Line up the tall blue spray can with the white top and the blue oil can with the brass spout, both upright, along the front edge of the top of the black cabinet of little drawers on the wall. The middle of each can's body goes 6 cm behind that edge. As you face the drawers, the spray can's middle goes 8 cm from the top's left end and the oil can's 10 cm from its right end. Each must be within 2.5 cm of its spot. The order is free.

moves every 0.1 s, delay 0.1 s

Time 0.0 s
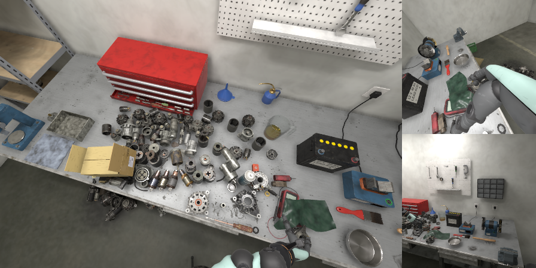C564 R590678233538564567569529434096t515488623i526605624m505606625r484606622l460602603e477649182 E516564

hold
E490494
E465480
E434463
E413452
E413451
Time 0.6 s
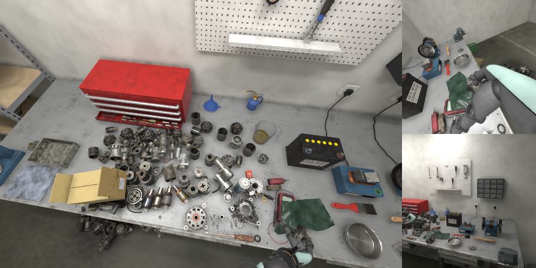C561 R591680241531564571576529441096t515488623i526605624m505606625r484606622l460602603e484651178 E503557

E435464
hold
hold
hold
hold
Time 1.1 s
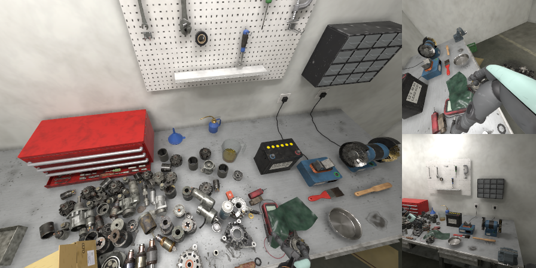C550 R587682268505564577591529471096t515488623i526605624m505606625r484606622l460602603e508654173 E490550

hold
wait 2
R496499503499497498500t500503501i500497501m500496500r500496500l501497501
R492499506497493497500t500507501i499493501m500493500r501493500l501495503
R489499508495489495500t500505501i499492501m500495500r500495500l501494503
R487498509495487494500t500504500m500495500r500495500
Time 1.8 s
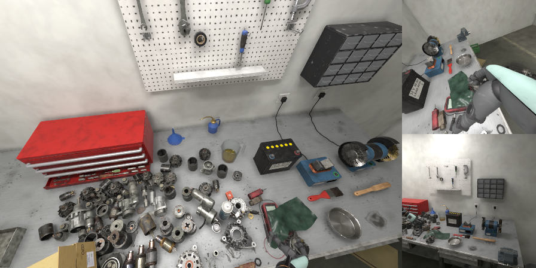C550 R583682271500567575595523479091t515494624i525598626m505601625r484600622l461598606e508654172 E490550

R484498511495486493500t500501500i500501500m500499500r500496500l500499500
R483498512494485492500t500509501i500498500m500497500l500499501
R482498513494484492500t500502500i500499500m500499500r500499500l500501500
R482498512494484492500t500504501r500499500l500499501
R482497512494484492500t500511501i500495501m500496500
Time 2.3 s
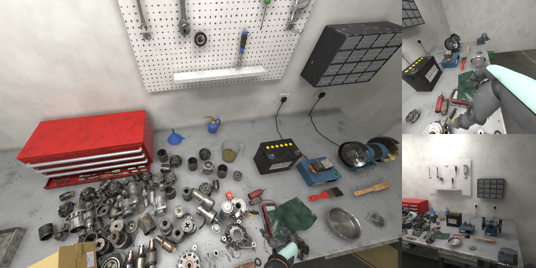C550 R574681276490575565600508506084t515499625i525596626m505598625r485597622l462596606e508653171 E490550

R482497513495485491500t500501500i500500499m500499500l500499500
R483497513495485491500t500505500i500497500m500498500
R482498512495484491500t500493499i500502499m500501500
R482498512496484491500
R481498512496485491500t500494499
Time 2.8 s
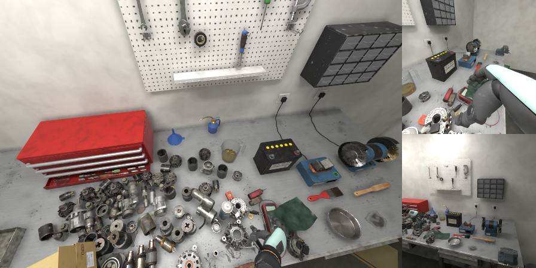C550 R564680283486583554593493535080t515500625i525595625m505596625r485596622l462595606e509653171 E490550

R482498513496485490500i500501500
R482498513496484490500
R482498512496484490500
R482498512496485490500
R481498513497485490500
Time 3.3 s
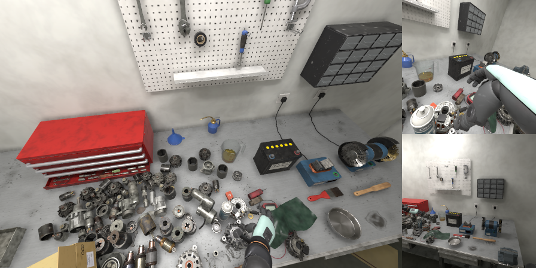C550 R554679289489590543576480561084t515498624i525596625m505596625r485596622l462595606e510654173 E490550

R481499513497485490500
R481500512497485490500
R481500512497485490500
R481500512497485490500
R481500512497485489500
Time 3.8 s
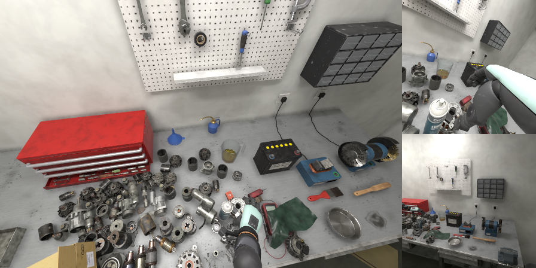C550 R544679295495593536553472580084t515498624i525596625m505596625r485596622l462595606e511654175 E490550

R481501511498485489500
R483502511498486491500
R485502510498488492500
R488501508499490493500
R491502505499493495500
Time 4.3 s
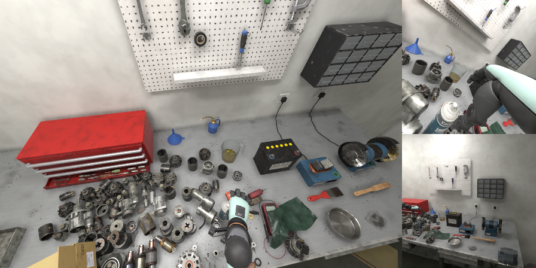C550 R535680301504595532526468591084t515498624i525596625m505596625r485596622l462595606e513654178 E490550

R494502504499495496500
R496501502
hold
hold
hold
R501508501
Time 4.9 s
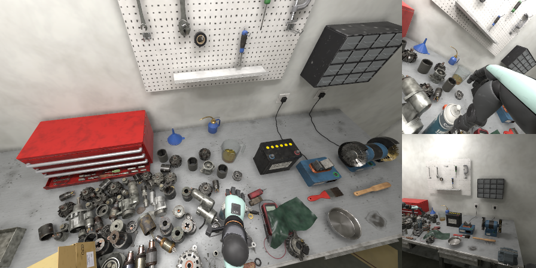C550 R533680302507595532518468593084t515498624i525596625m505596625r485596622l462595606e513654180 E490550

R501517502
R501525502
R501529502
R501532501
R501531501
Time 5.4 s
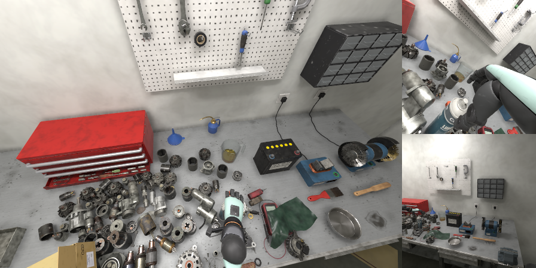C550 R534692303506595532519468593084t515498624i525596625m505596625r485596622l462595606e513654180 E490550

R500527500
R500521500
R500515500
R500510500
R500505500
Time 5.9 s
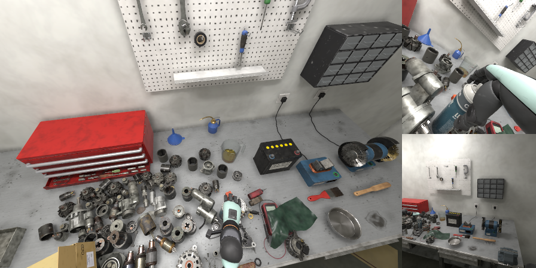C550 R534704303506595532519468593084t515498624i525596625m505596625r485596622l462595606e513654180 E490550

hold
R500500500
hold
Rt500502500i500498500m500498500r500498500l502490503
Rt500506500i499494500m500495500r500495500l503486503
Rt500509500i499491500m500491500r501492500l503485502
Rt500511500i499490500m500490500r501490500l502488500
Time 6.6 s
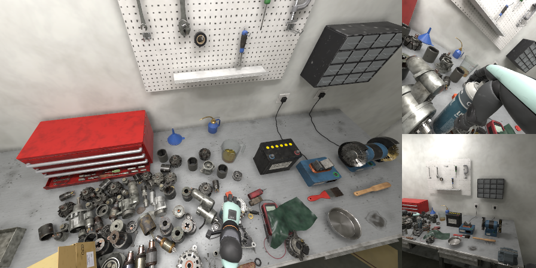C550 R534705303506595532519468593079t515500624i525593625m505594625r485594622l464586609e513654180 E490550

Rt500511500i499490500m500489500r501489500l502490500
Rt500511500i499489500m500489500r501489500l501495500
Rt500511500i499489500m500489500r501489500l501496500
Rt500498500i499490500m500489500r501490500
Rt500504500i500499500m500500499r500497500l500502500
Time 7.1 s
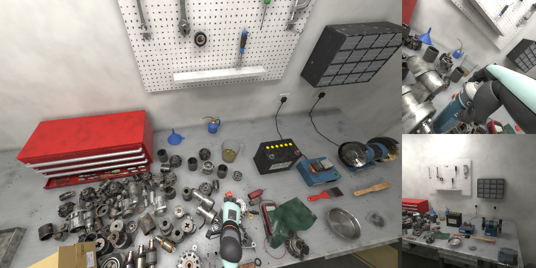C550 R534705303506595532519468593050t515513625i523577626m505578626r487576622l467572609e513654180 E490550

Rt501516498i500496499m500500499
Rt502529495i500494499m500499499
Ri499489498m500494499
R500498500t502525494i499484497m500488498r500499500
R500492501i499483497r500496500l501497500
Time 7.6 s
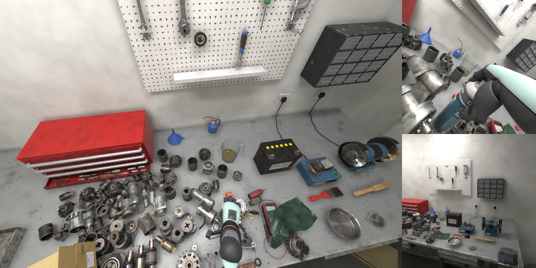C550 R534705303506595531519468593047t515517624i523578626m505581626r487574622l466574609e513654180 E490550

R500485502t503525494
R501475503
R501466502r500496499
R502457502
R503451502
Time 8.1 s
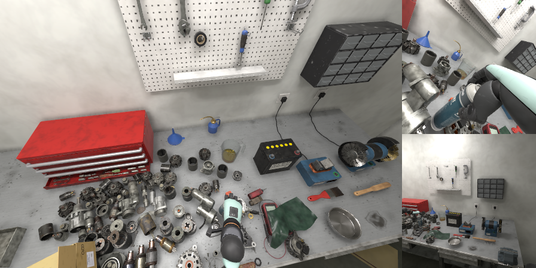C550 R534693304506595532519468593045t515517624i523575625m505578626r487571622l467571609e513654181 E490550

R505448501500501500500
R507446499500502500500
R511446496500503500500
R515448494500504500500
R520451491500505500500
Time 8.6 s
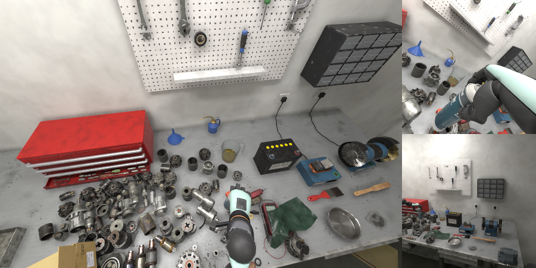C550 R537667303507595532521468592045t515517624i523575625m505578626r487571621l467571609e514654185 E490550

R524453490500506500500
R527458489500506500500
R529462489500507499500
R533464487499508500500
R536463486499509500500
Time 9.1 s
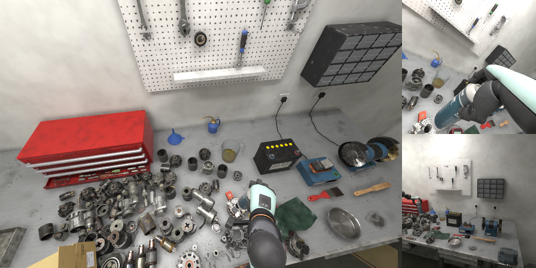C550 R552641297511595530533468589045t515517624i523575625m505578626r487571621l467571609e519653197 E490550

R539464486500509500500
R540466485500510500500
R539469485500510500500
R537472486500509499500
R530477488500507499500
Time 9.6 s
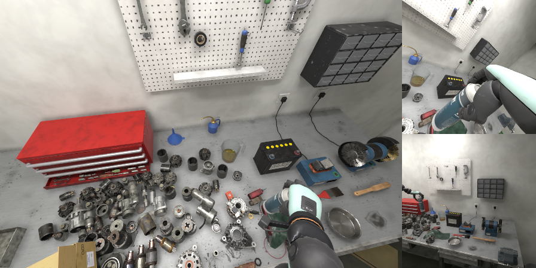C550 R573623289516595528549468581045t515517624i523575625m505578626r487571621l467571609e530648209 E490550

R524481490500506500500t501526494i499487498m500490497r500498500
R515488494500504500500
R506494498
hold
hold
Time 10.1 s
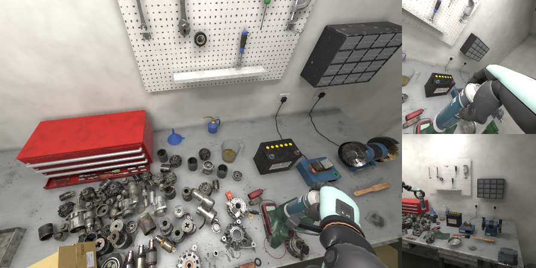C550 R582616285518595527554468577045t515517624i523575626m505578626r487571622l467571609e535646212 E490550

hold
R500500500 B502499500
B506497498
B512493497
B518490495
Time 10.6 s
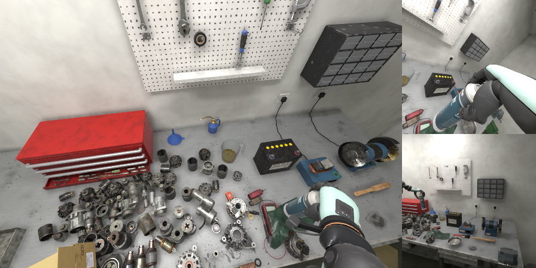C550 R583617286519595527555468577045t515517624i523575626m505578626r487571622l467571609e536646214 E490550

B523487494
B528484493
B534482492
B538479490
B542476489
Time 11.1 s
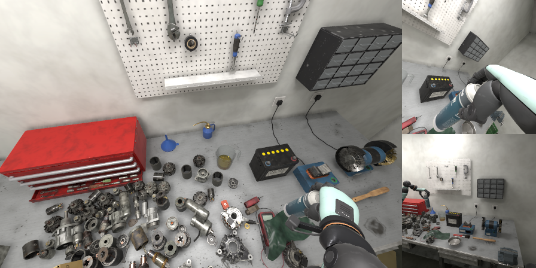C549 R581613292519595526556468576045t515517624i523575626m505578626r487571622l467571609e533643222 E490550

B546474488
B550472487
B553470486
B556468485
B558467485
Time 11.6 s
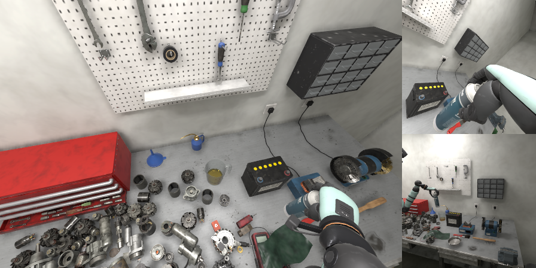C550 R579620290519595526556468576045t515517624i523575626m505578626r487571622l467571609e532650221 E490550

B560466485
B562466484
B562465484
B562465484
Rt503526494 B562464483
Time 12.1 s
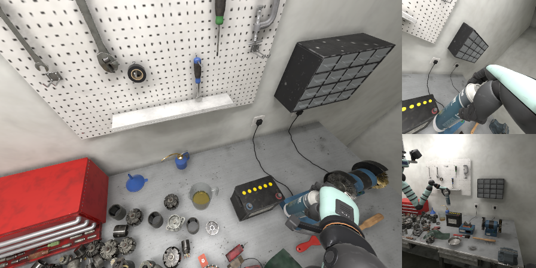C549 R581616292519595526556468576045t515517624i523575626m505578626r487571622l467571609e534645224 E490550

B562465483
B561466484
B559467485
B557468486
B554469486
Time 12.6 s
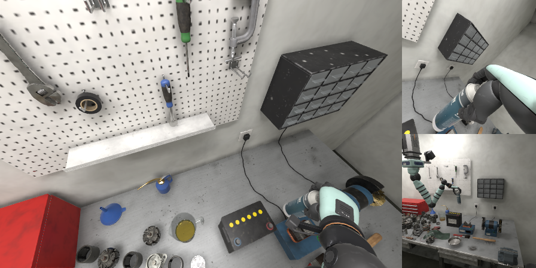C550 R582615288519595526556468576045t515517624i523575626m505578625r487571622l467571609e535645219 E490550

B551471487
B547473488
R500499500 B543476489
B539478489
B535481491
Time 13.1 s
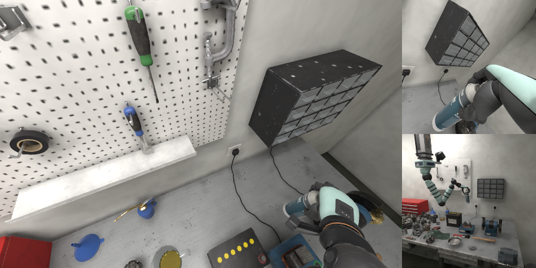C551 R581617287519595526556468576045t515517624i523575626m505578625r487571622l467571609e533647218 E490550

B531483492
B525486493
B519489495
B514493497
B509496498
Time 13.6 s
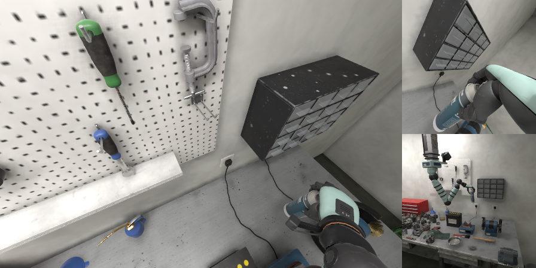C550 R579617286519595526556468577045t515517624i523575626m505578625r487571622l467571609e531646215 E490550

hold
hold
hold
hold
R503490506
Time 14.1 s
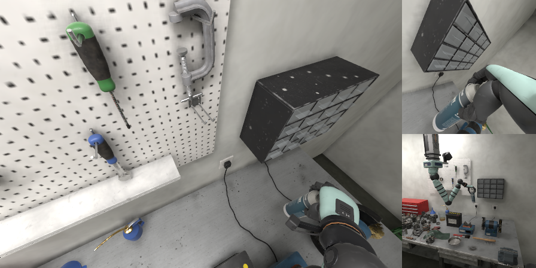C551 R578616285519595527555468577045t515517624i523575626m505578625r487571622l467571609e531645212 E490550

R507480513500499500500
R511471520
R512467522499499500500
R514461526498498500500
R515458528498498501500
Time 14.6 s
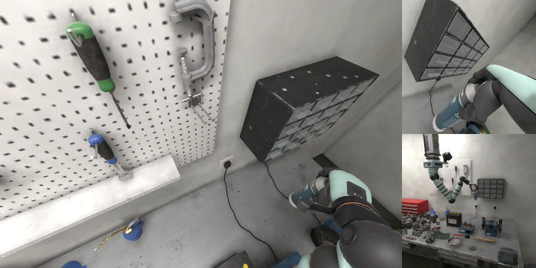C551 R582605293518595526554468578045t515517624i523575626m505578625r487571622l467571609e539637224 E490550

R515456529498498501500
R516456528497498500500
R516455527497498500500
R516454526497498500500
R515453525498498500500
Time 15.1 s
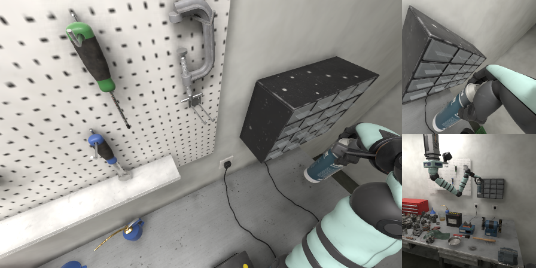C551 R591581308516596521551474582045t515517624i523575626m505578625r487571622l467571609e552613245 E490550

R513452523498498500500
R510451521499498500500
R507449519500498500500
R502449516500498500500
R497448515500497500500
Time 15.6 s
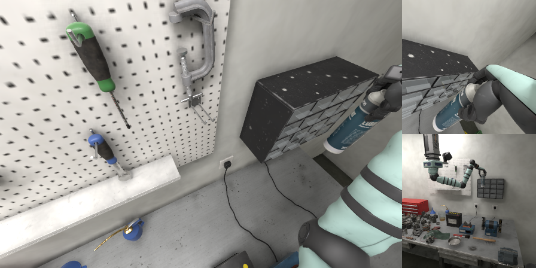C551 R597552321514597518547477585045t515517624i523575626m505578625r487571622l467571609e559579258 E490550

R491450517500497500500
R485453520501496499500
R480458525501496499500
R476464531501496500500
R472472535501495500500
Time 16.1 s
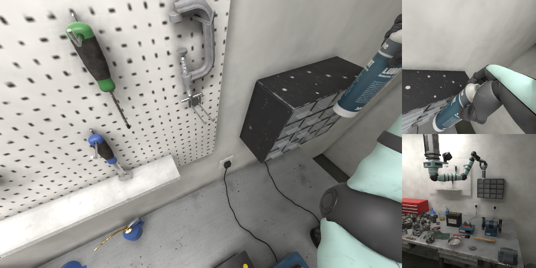C551 R591529331513597519542477588045t515517624i523575626m505578625r487571622l467571609e556558263 E490550

R470480537500495500500
R471490535500495500500
R474499529501496499500
R479509522501497499500
R485513515501497500500t501526494i500488497r499499500
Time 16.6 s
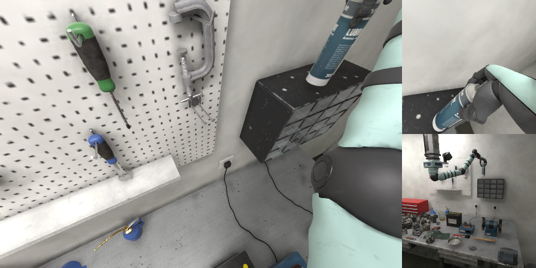C551 R575521349511597520534478591045t515517624i523575626m505578625r487571622l467571609e545542267 E490550

R492514508
R497510502
R499505500
hold
hold
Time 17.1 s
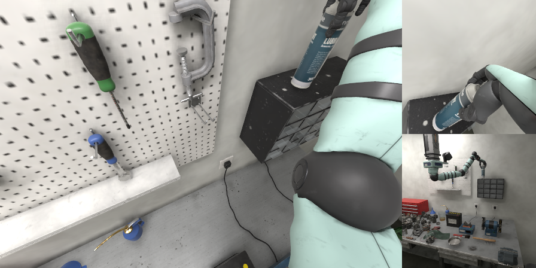C551 R571527354511597521532477592045t515517624i523575625m505578625r487571622l467571609e542548269 E490550

hold
hold
hold
R501501500
R501503499t503526494i500488498r499498499
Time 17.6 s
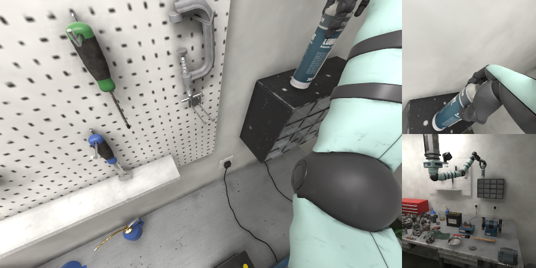C551 R571527354511597521532477592045t515517624i523575625m505578625r487571622l467571609e542548269 E490550

R501504499
R501504499
R501505499
R501504499
R501503499
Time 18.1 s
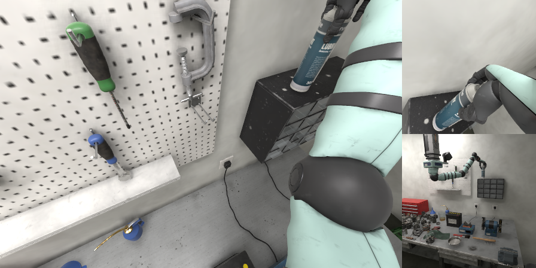C551 R571530353511597521532477592045t515517624i523575625m505578625r487571621l467571609e543551269 E490550

R501504499
R500505500
R500504500
R500506500
R500499500
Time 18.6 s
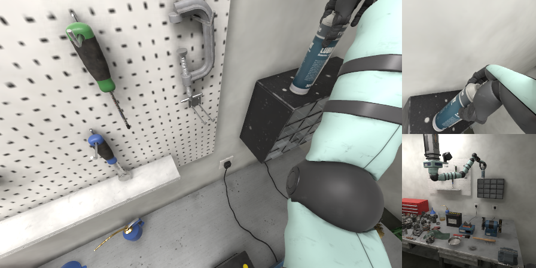C551 R572531353511597521532476592045t515517624i523575625m505578625r487571621l467571609e543553269 E490550

Rt502525494i500487498r499498500
Ri500487498r499499500
Ri500487498r499498500
Ri500487498r499498500
Ri500487497r499498500
R500500500t501516498i500492499m500493499r499499500
Rt500503500i500499500m500499500r500500499
R500499500t500499500i500501500m500501500r500501500l500501500
R500499500r500501500
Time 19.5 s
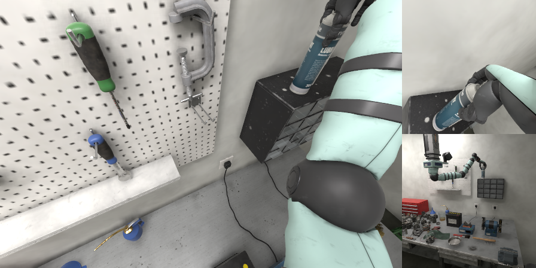C551 R572531353511597521532477592047t515516625i523576626m505579626r487571622l467571609e543552269 E490550

R500497500i500501500m500501500r500501500l500502500
R500493501t500499500i500501500m500501500r500502500
R501486502t500496500i500504500m500504500r500504500l499504500
R501478502t500492500i501507500m500508500r499510500l498510500
R503470502t500491500i501510500m500510500r499513500l497514500
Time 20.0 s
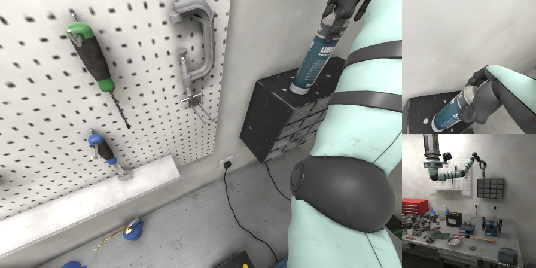C551 R572528353511597521532477592051t515514624i523578625m505581626r487574622l466574609e543548269 E490550

R506462501500501500500t500490500i501511500m500510500r499514500
R513464498500503500500t500490500i501511500m500510500r499513500l498508499
R529486491500505500500t500490500i501510500m500509500r499511500l499507498
R541512485500507500500l499507498
R540532480501507500500t500497500m500501500l499505498
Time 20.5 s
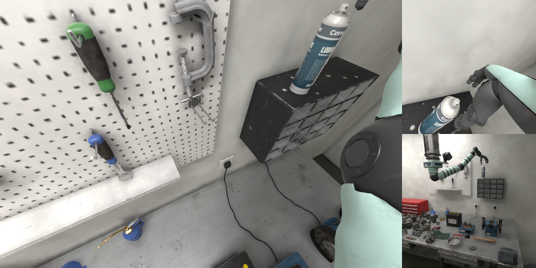C551 R579513352512597520535477591083t515499625i525595626m505597626r485594622l463591608e544528263 E490550

R532542477501505500500
R524549475500504500500r500501500
R517551473499504500500
R510553472499504501500
R504553471499504501500
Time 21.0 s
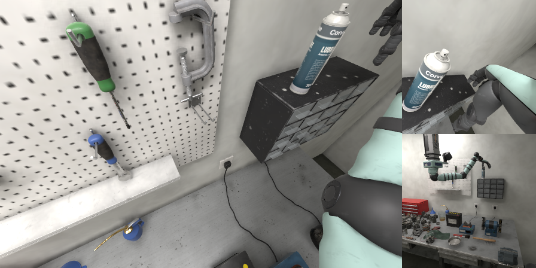C551 R595535339513597519544477587088t515495625i525598626m505598626r485598622l462596606e555558263 E490550

R499553470499503502500
R494553471500503502500
R489553472500503502500
R486553473499503503500
R483551475499502504500
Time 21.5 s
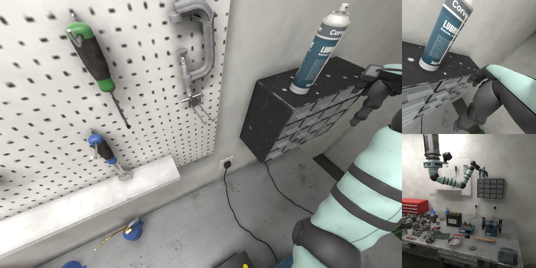C551 R594567322512597519551478583088t515495625i525598626m505598626r485598622l462596606e555598254 E490550

R479551476499502504500
R475550479500502504500
R472549480500501504500
R469548482499500504500
R466546484499500504500
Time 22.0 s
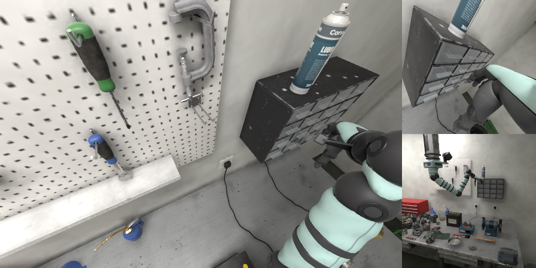C551 R582592311506598519555481581088t515495625i525598626m505598626r485598622l462596606e546619243 E490550

R464544486500500505500
R462543487500499505500
R460542488500498505500
R457540490500497506500
R456538491500497506500
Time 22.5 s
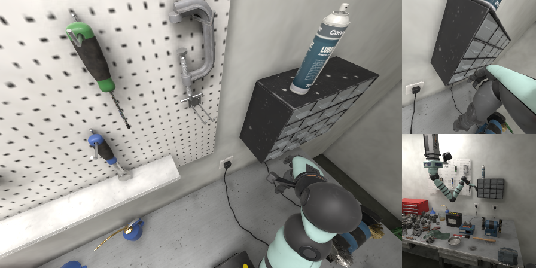C551 R561616303498598519555486582088t515495625i525598626m505598626r485598622l462596606e531638227 E490550

R455536492500496505500
R453534491500495505500
R452532492500494505500
R451532492500494505500
R450531491500493505500
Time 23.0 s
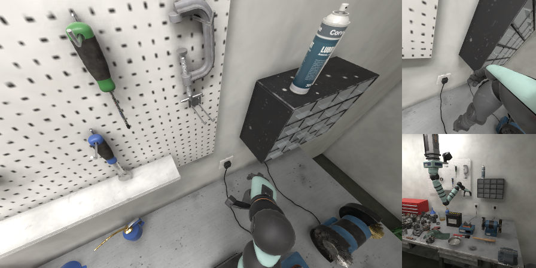C551 R533638297486597518549491587088t515495625i525598626m505598626r485598622l462596606e515650205 E490550

R450530490499493506500
R450529490499493505500
R449529490499492505500
R449529490499491505500
R448528490500491504500
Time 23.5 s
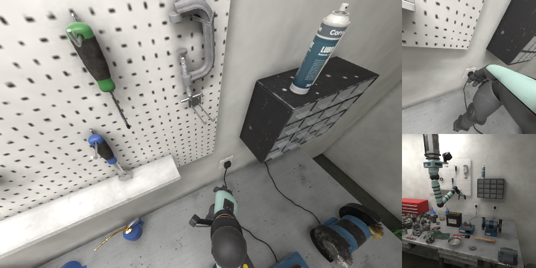C551 R508652292476596514538496592088t515495625i525598626m505598626r485598622l462596606e509652191 E490550

R448527489500491503500
R447526490499490503500
R446525491499489503500
R444524492500487502500
R444523492500486502500
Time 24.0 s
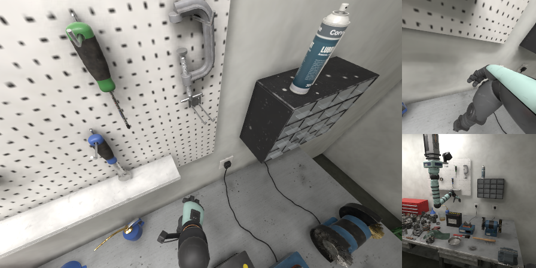C551 R479667286468595507520500598088t515495625i525598626m505598626r485598622l462596606e509653181 E490550

R443521494500484501500
R443520495500482501500
R442519496500481501500
R444518496500480501500
R448516497500479501500
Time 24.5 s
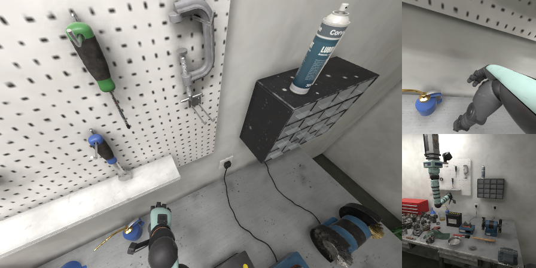C551 R445680282467594495485500599088t515495625i525598626m505598626r485598622l462596606e506653189 E490550

R454514498500480500500
R461510498500481500500
R469508498500482501500
R477506500500485501500
R483504500500488500500
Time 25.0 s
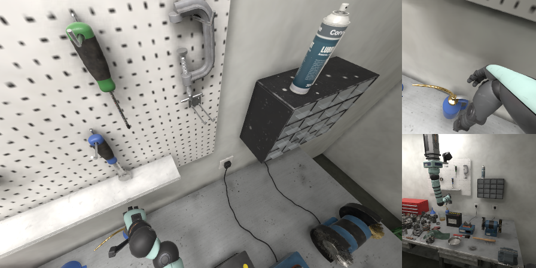C551 R424687279470594483451500587088t515495625i525598626m505598626r485598622l462596606e499650202 E490550

R489502500500491500500
R494502500500494500500
R497501501
hold
hold
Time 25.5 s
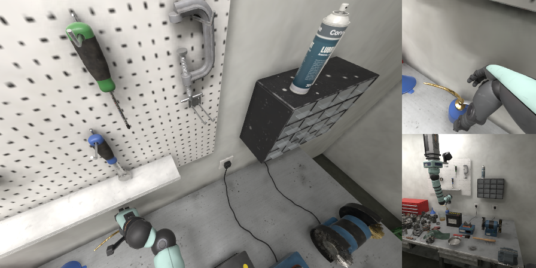C551 R419688279473594480441500581088t515495625i525598626m505598626r485598622l462596606e497649207 E490550

hold
R496504505500498500500t500502500i500498500m500499500r500498500l500498501
R492509509500495500500t500505500i499494500m500495500r500495500l501495502
R489514511500493501500t500508500i499492500m500492500r501492500l502493503
R490521509500492500500t500510500i499490500m500490500r501490500l502492502
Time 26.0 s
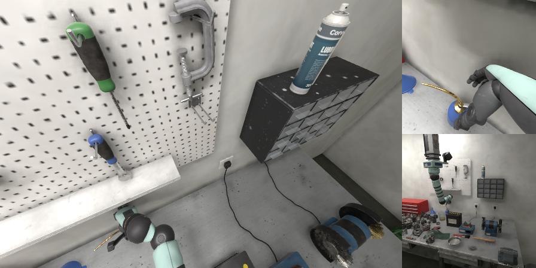C551 R416692282474594478436500577078t515500625i525592626m505594626r485593622l463591608e495647211 E490550

R491529506500492500500t500502500i500499500m500500499r500495500l501497501
R492534502500493500500t500511500i500495500m500498499r500496500l501497500
R495532502500496500500t501521499i499489500m500496499
R496528503t501527497i499485499m500494499
R497523503t500495500i500501500m500499500
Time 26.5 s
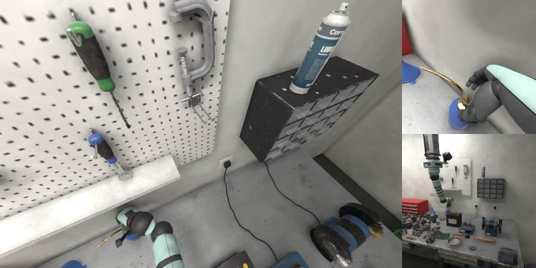C551 R413708283476594476428500570043t516523624i523578626m505584625r486584622l464585609e492645216 E490550

R498518503
R499513503r500503499
R499508503m500502501r500504499
R499503503
Rm500502500r500505499
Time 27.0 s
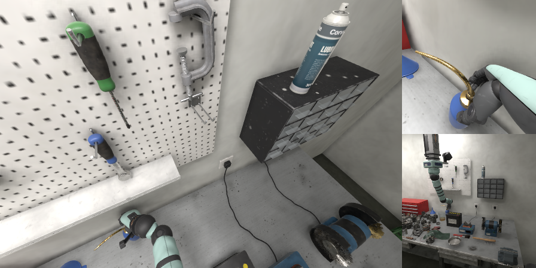C551 R413715282476594476428499570062t515509625i524585626m505585626r486583622l464585609e491644217 E490550

Rm500500499
Rr499505499
Ri500499500m500498500r500500499l500498500
Rt500504500i500496500m500495501r500495500l501494500
Rt500507500i499492500m500492501r501492500l502492500
Rt500510500i499490500m500490500r501490501l502490500
Rt500510500i499489500m500489500r501490500l502490500
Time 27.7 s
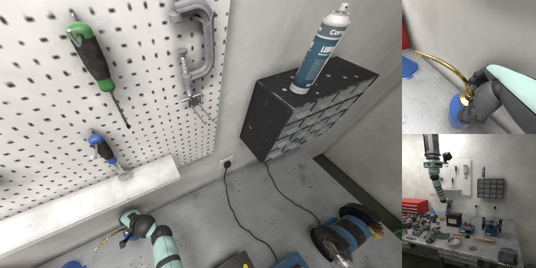C551 R412715283476594476428499570048t515515625i523578626m505578626r487575622l466577609e491644217 E490550

Rt500510500i499489500m500489500r501489500l502490500
Rt500499500i499494500m500494500r500495500l501495500
Rt500497499i499494499m500499499r500496500l501495500
Rt501508499i500496499m500497499r500497500l501495500
Rt501519496i499492498m500495498
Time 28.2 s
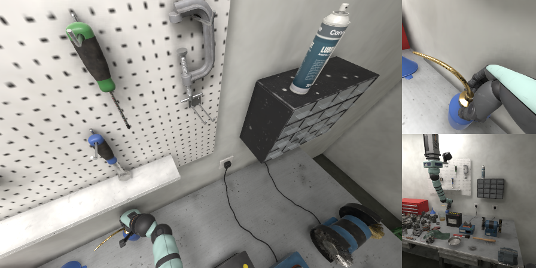C551 R412715283476594475428500570037t515517625i522568626m505570626r488565622l468567609e491644217 E490550

Rt502526494i499489497m500493498
Rt501520495i499490497m500494498
Rt502519496i499489497m500492498r500499500
R499493501500501500500
R499485501500502500500t502520496
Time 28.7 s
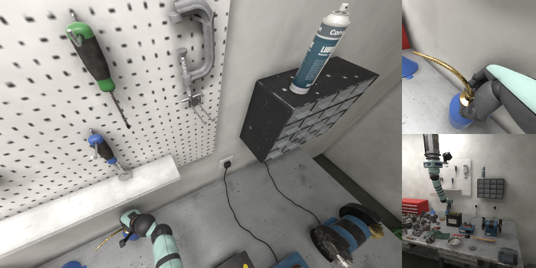C551 R412715283476594475429500570033t514521624i522567625m505569626r488563622l469563609e491644217 E490550

R500477501500505500500t502521495i499488497
R502470501500510500500t503524494i499486496m500491497
R505466500500514500500t503526493i499485496m500490497
R509465497500516500500m500490496
R515464494500517500500
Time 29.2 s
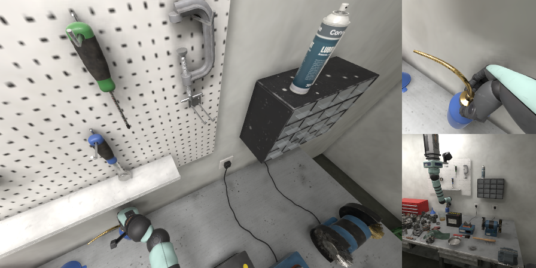C551 R414700283472594480442500581033t514521624i522567626m505569626r488562622l469563609e493647210 E490550

R520462491500518500500t504526493i499485495
R526461488500518500500
R531461484500516500500
R534462483500514500500
R536464483500512499500
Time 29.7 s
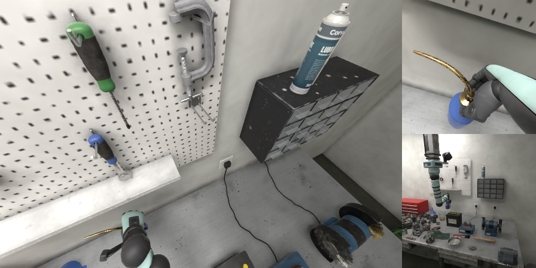C551 R428680277467594490471500596032t514521625i522567625m505569626r488562622l469563609e501652194 E490550

R538467483500511499500
R540469483500510499500
R542471486500509499500
R544473489500509499500
R547477493500510500500
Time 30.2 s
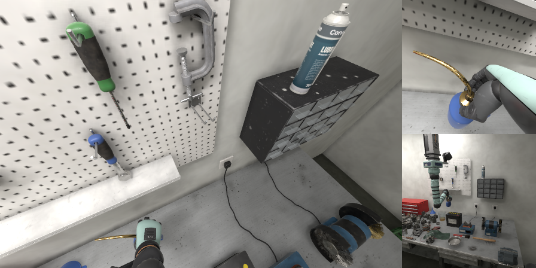C551 R449662268466594497491500600032t514521625i522567625m505569625r488562622l469563609e509653181 E490550

R549480497500511500500
R551484503500513499500
R553488508500514499500
R553492511500516499500
R553495512500516499500
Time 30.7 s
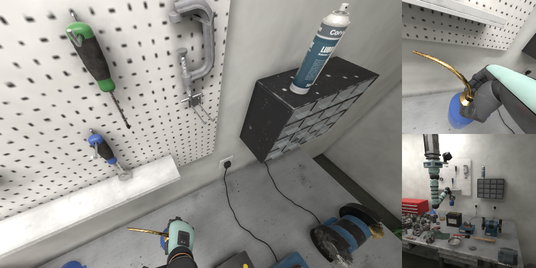C551 R479653269466594506518501598032t514521625i522567625m505569625r488562622l469563609e511653173 E490550

R553497514500517499500
R553498514500517498500
R554499512500517498500
R555499511500517499500t505527493
R554499510500516499500
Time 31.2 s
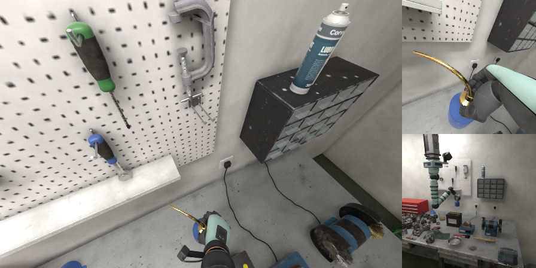C551 R505652275469594515546501589032t514521625i522567625m505569625r488562622l469563609e509653174 E490550

R554499508500516499500
R555499504500516499500
R556497502500516499500
R555495499500515499500
R554493496500515498500
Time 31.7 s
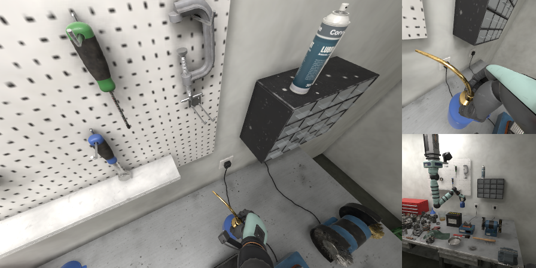C551 R537651278476594524572501570032t516521625i522567625m505569625r488562622l469563609e509653182 E490550

R554491493500515498500
R554488491500514499500
R552485489500513499500
R550482488499512499500
R549479489499511499500t502526493
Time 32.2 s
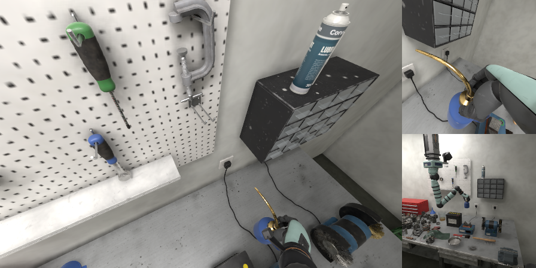C551 R562646273483594529586500551032t516521625i522567625m505569625r488562622l469563609e514653189 E490550

R549477490500511499500
R548476491500511500500
R547475492499510500500
R543476493499509499500
R539478493500508499500
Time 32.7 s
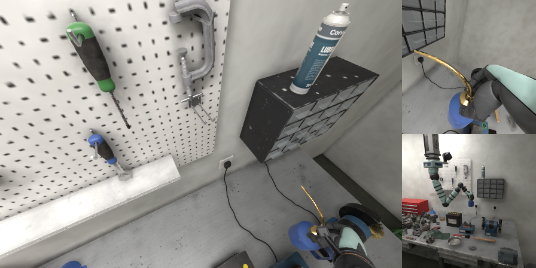C551 R591632268490594531595500531032t515521625i522567625m505569625r488562622l469563609e533647203 E490550

R532482494500506499500
R525485496500505499500
R513492498500503500500
hold
hold
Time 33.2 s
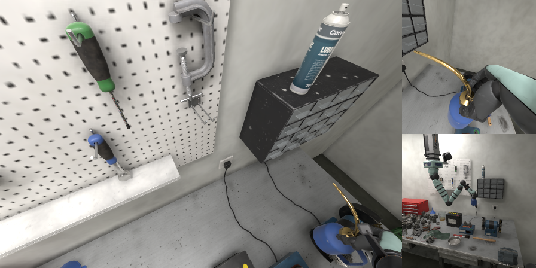C551 R601626266492594532597500524032t515521625i522567625m505569625r488562622l469563609e541643207 E490550

hold
hold
B499494504
B497484510
B494472517
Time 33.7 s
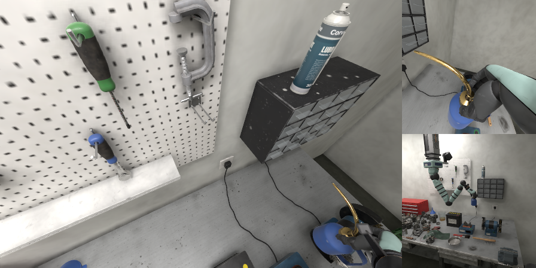C551 R602626267492594532597500524032t515521625i522567625m505569625r488562622l469563609e541644207 E490550

B492461523
B491452528
B491446532
B490440536
B489437538
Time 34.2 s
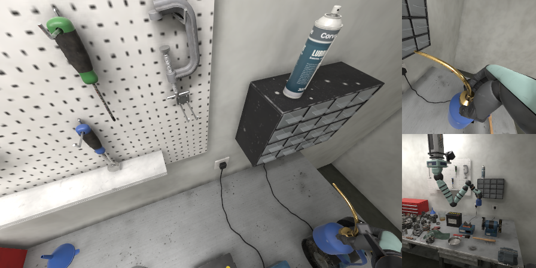C550 R604626267492594532597500524032t515521625i522567625m505569625r488562622l469563609e541643208 E490550

B489436538
B490438538
B490441536
B491447532
B492455527
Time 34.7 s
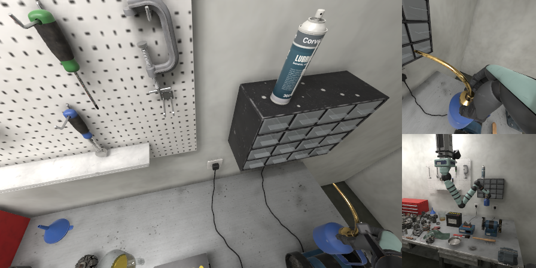C550 R605626268492594532597499525032t515521625i522567625m505569625r488562622l469563609e545643208 E490550

B493464522
B495474516
B497485509
B498494504
B496493505
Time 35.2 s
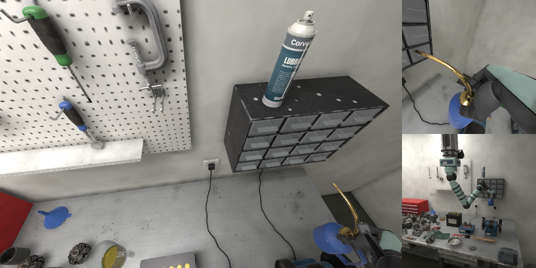C550 R604624264493594532597500523032t515521625i522567625m505569625r488562622l469563609e543641205 E490550

B491484510
B485473518
B479463524
B475455529
B473450533
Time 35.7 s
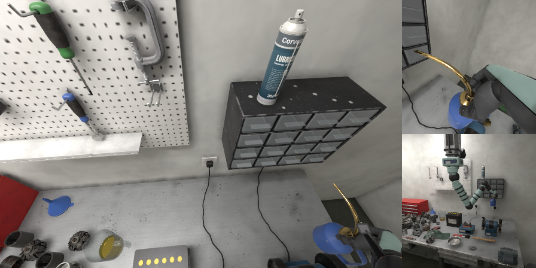C550 R602626265493594532597500523032t515521625i522567625m505569625r488562622l469563609e539643207 E490550

B471446536
B470443537
B470443537
B471445536
B472448533
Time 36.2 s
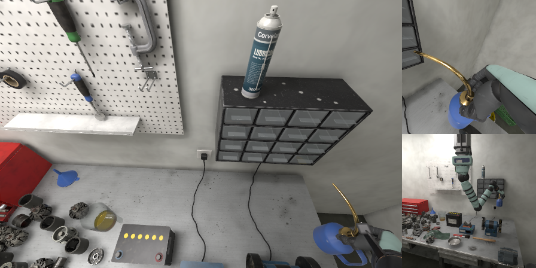C551 R604628266492594532597499526032t515521625i522567625m505569625r488562622l469563609e541645207 E490550

B475454530
B479461526
B484470520
B489479514
B494489507
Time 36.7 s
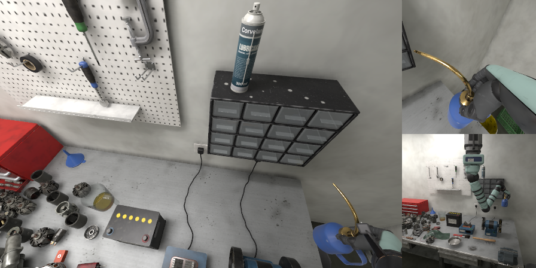C551 R604625267492594532597500524032t515521625i522567625m505569625r488562622l469563609e543642208 E490550

R500499500
hold
hold
hold
hold
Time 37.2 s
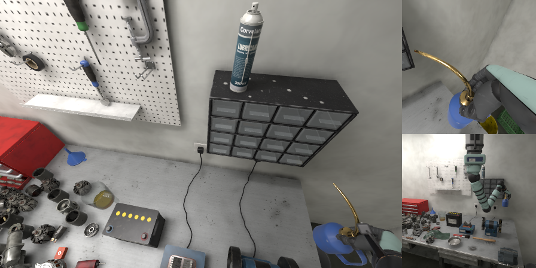C550 R605628265493594532597500523032t515521625i522567625m505569625r488562622l469563609e544645206 E490550

R506491506
R512483512500499500500t504526492i499486496m500489496
R518475518
R521472520500499500500
R525467522500499500500
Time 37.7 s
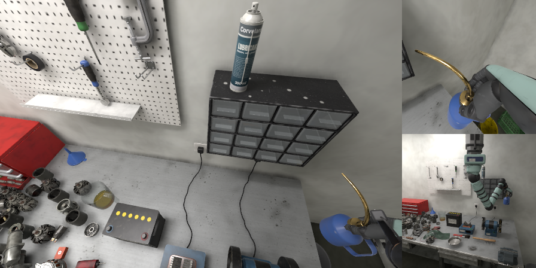C550 R610620271492594532597500524032t515521624i522567625m505569625r488562622l469563609e550640212 E490550

R526464524500498500500
R526461526
R524460526500498499500
R521459526500498499500
R517458526500497500500
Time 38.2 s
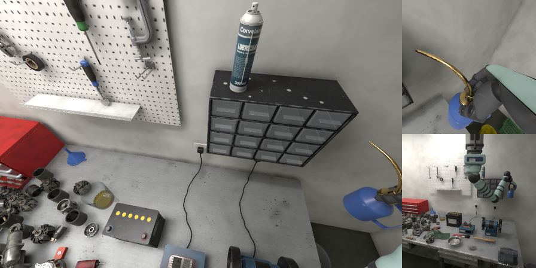C550 R624600285491594532596500528032t515521624i522567626m505569625r488562622l469563609e566622226 E490550

R513457527500497500500
R509456528500496499500
R505455527500495499500
R501454527501495500500
R496454526501495500500
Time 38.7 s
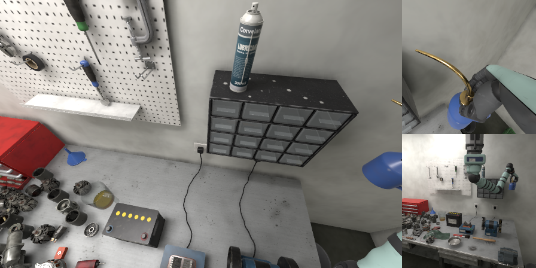C550 R629574301488595530593500536032t515521624i522567626m505569625r488562622l469563609e576594241 E490550

R493454525500495499500
R489455525500494499500
R486455525500493500500
R482457525500493500500
R478459525501493500500
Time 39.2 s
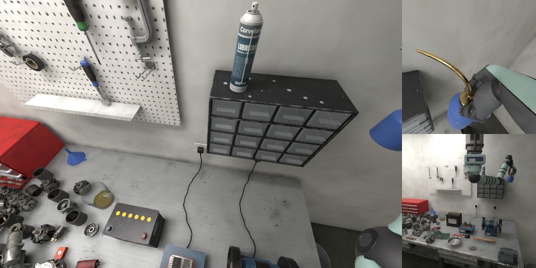C550 R623552314485595528589500546032t516521624i522567626m505569625r488562622l469563609e575574249 E490550

R473464527501493500500
R470468528500493500500t502526493
R467475530500493500500
R465480532501493499500
R462486532501493500500
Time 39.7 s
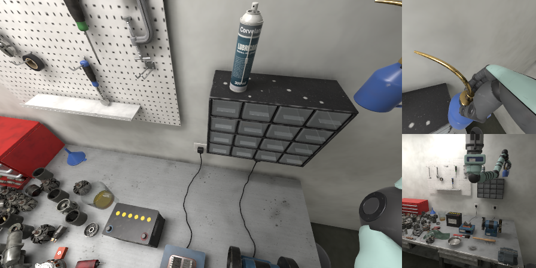C550 R605534331482595526581499559032t515521624i522567625m505569625r488562622l469563609e564552258 E490550

R461492531500493500500
R464499528500494500500
R470505523501495500500
R478511516501497500500
R484514511500498500500
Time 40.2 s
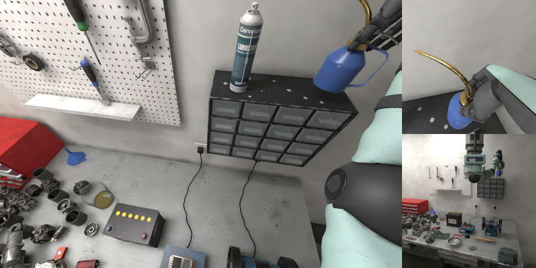C550 R587536345479595525574499567032t515521624i522567625m505569625r488562622l469563609e554550264 E490550

R492512506
R497510502
R499505500
hold
hold
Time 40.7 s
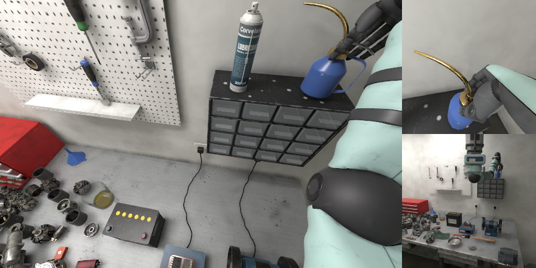C550 R584540346479595524574499567032t515521624i522567625m505569625r488562622l469563609e553555265 E490550

hold
hold
R501501500
R501503499
R501504499
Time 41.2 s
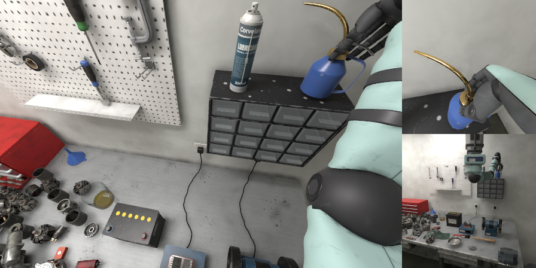C550 R585541346479595524574499567032t515521624i522567625m505569625r488562622l469563609e553556265 E490550

R500504500
R500504500
R500504500
R500504500
R500504500
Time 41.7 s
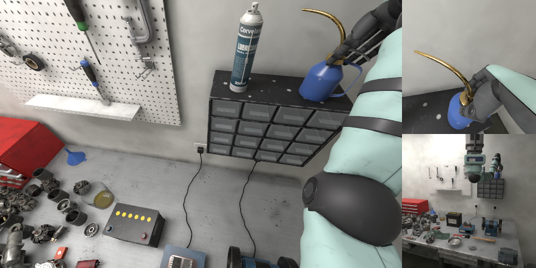C550 R585544346479595524574499567032t515521624i522567625m505569625r488562622l469563609e553558265 E490550

R500505500
R500499500
hold
hold
hold
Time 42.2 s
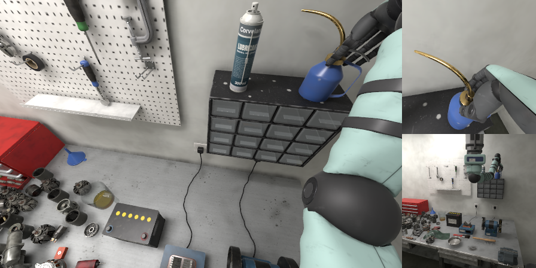C550 R585544346479595524574499567032t515521624i522568625m505569625r488562622l469563609e553559265 E490550

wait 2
Rt503523494i499487496m500490496
Rt501511498i500494498m500495498
R500499500t500499500i500501500m500500501
R500497500m500501500r500501500l500501500
R500494500
R500490500t500500499i500501500m500501499r500502500l500502500
R501482499t500499500i500502500m500502500r500503500l499503500
R502475498500501500500t500495500i501506500m500505500r499507500l499507500
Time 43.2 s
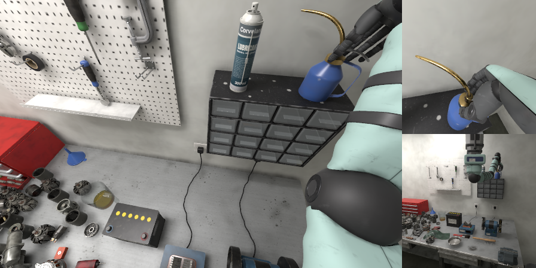C550 R585540346479595524574499567036t515519624i522569626m505571625r488564622l468565609e553556265 E490550

R505466495500502500500t500493500i501509500m500508500r499510500l498511500
R508462492500502499500t500492500i501511500m500510500r499515500l498512500
R513465490501498494500t500491500i501511500m500510500r499515500l497514500
R516472489501494489500t500490500i501511500m500511500r499514500l498511500
R515480488502492486500t500490500i501511500m500511500r499513500l498510499
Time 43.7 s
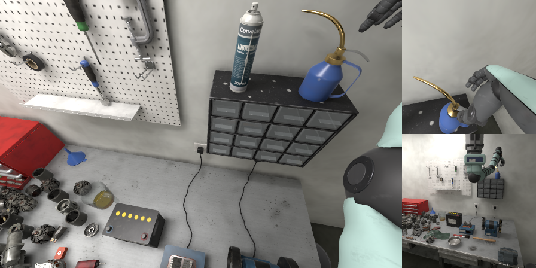C550 R590522342484596525573494568060t515509624i524584626m505584626r486582622l465582610e554539262 E490550

R513485487503492485500t500489500i501511500m500511500r499513500l498508498
R512489482503493484500t500489500i501511500m500511500r499511500l498508497
R511491475503494484500t501489499m500511499r499509500l498509497
R508496467503496485500t501491499i501508499m500510500r499508500l498508497
R506500461503498486500i501506499m500506500r499507500
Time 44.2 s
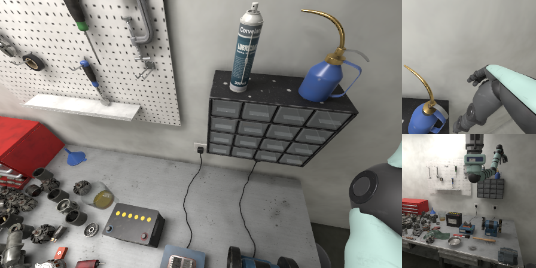C550 R597515332509595530558471576094t515492624i525600626m505602625r484600622l462596606e559545261 E490550

R505502462503499490500m500503500r500505500l499504498
R504502467502500493500
R503501476
R502500483499500499500
R502499491
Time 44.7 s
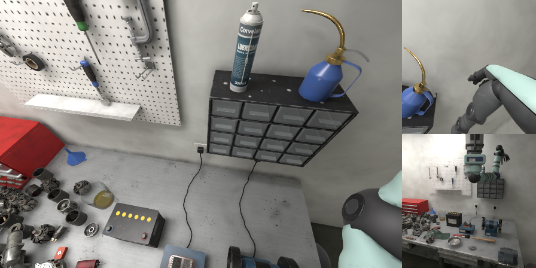C550 R600515315523591534552459575096t515488623i526604625m505606625r484606622l460602603e565559258 E490550

hold
R500500500500500500500
hold
hold
hold
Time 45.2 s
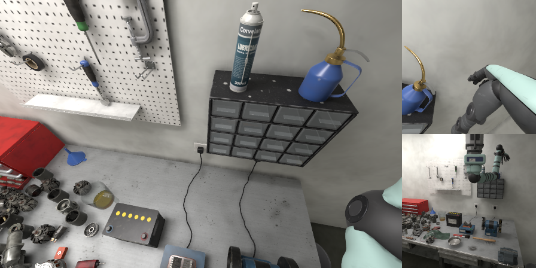C550 R600515313523591534552459575096t515488623i526604625m505606625r484606622l460602603e566559258 E490550

hold
hold
hold
hold
hold
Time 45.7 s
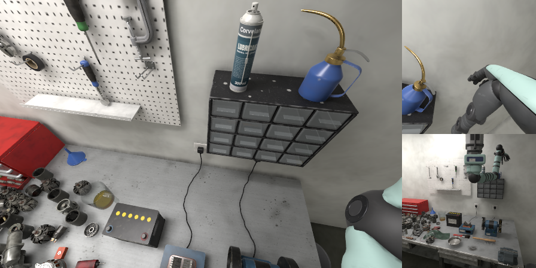C550 R600515313523591533552459575096t515488623i526604625m505606625r484606622l460602603e566559258 E490550

done
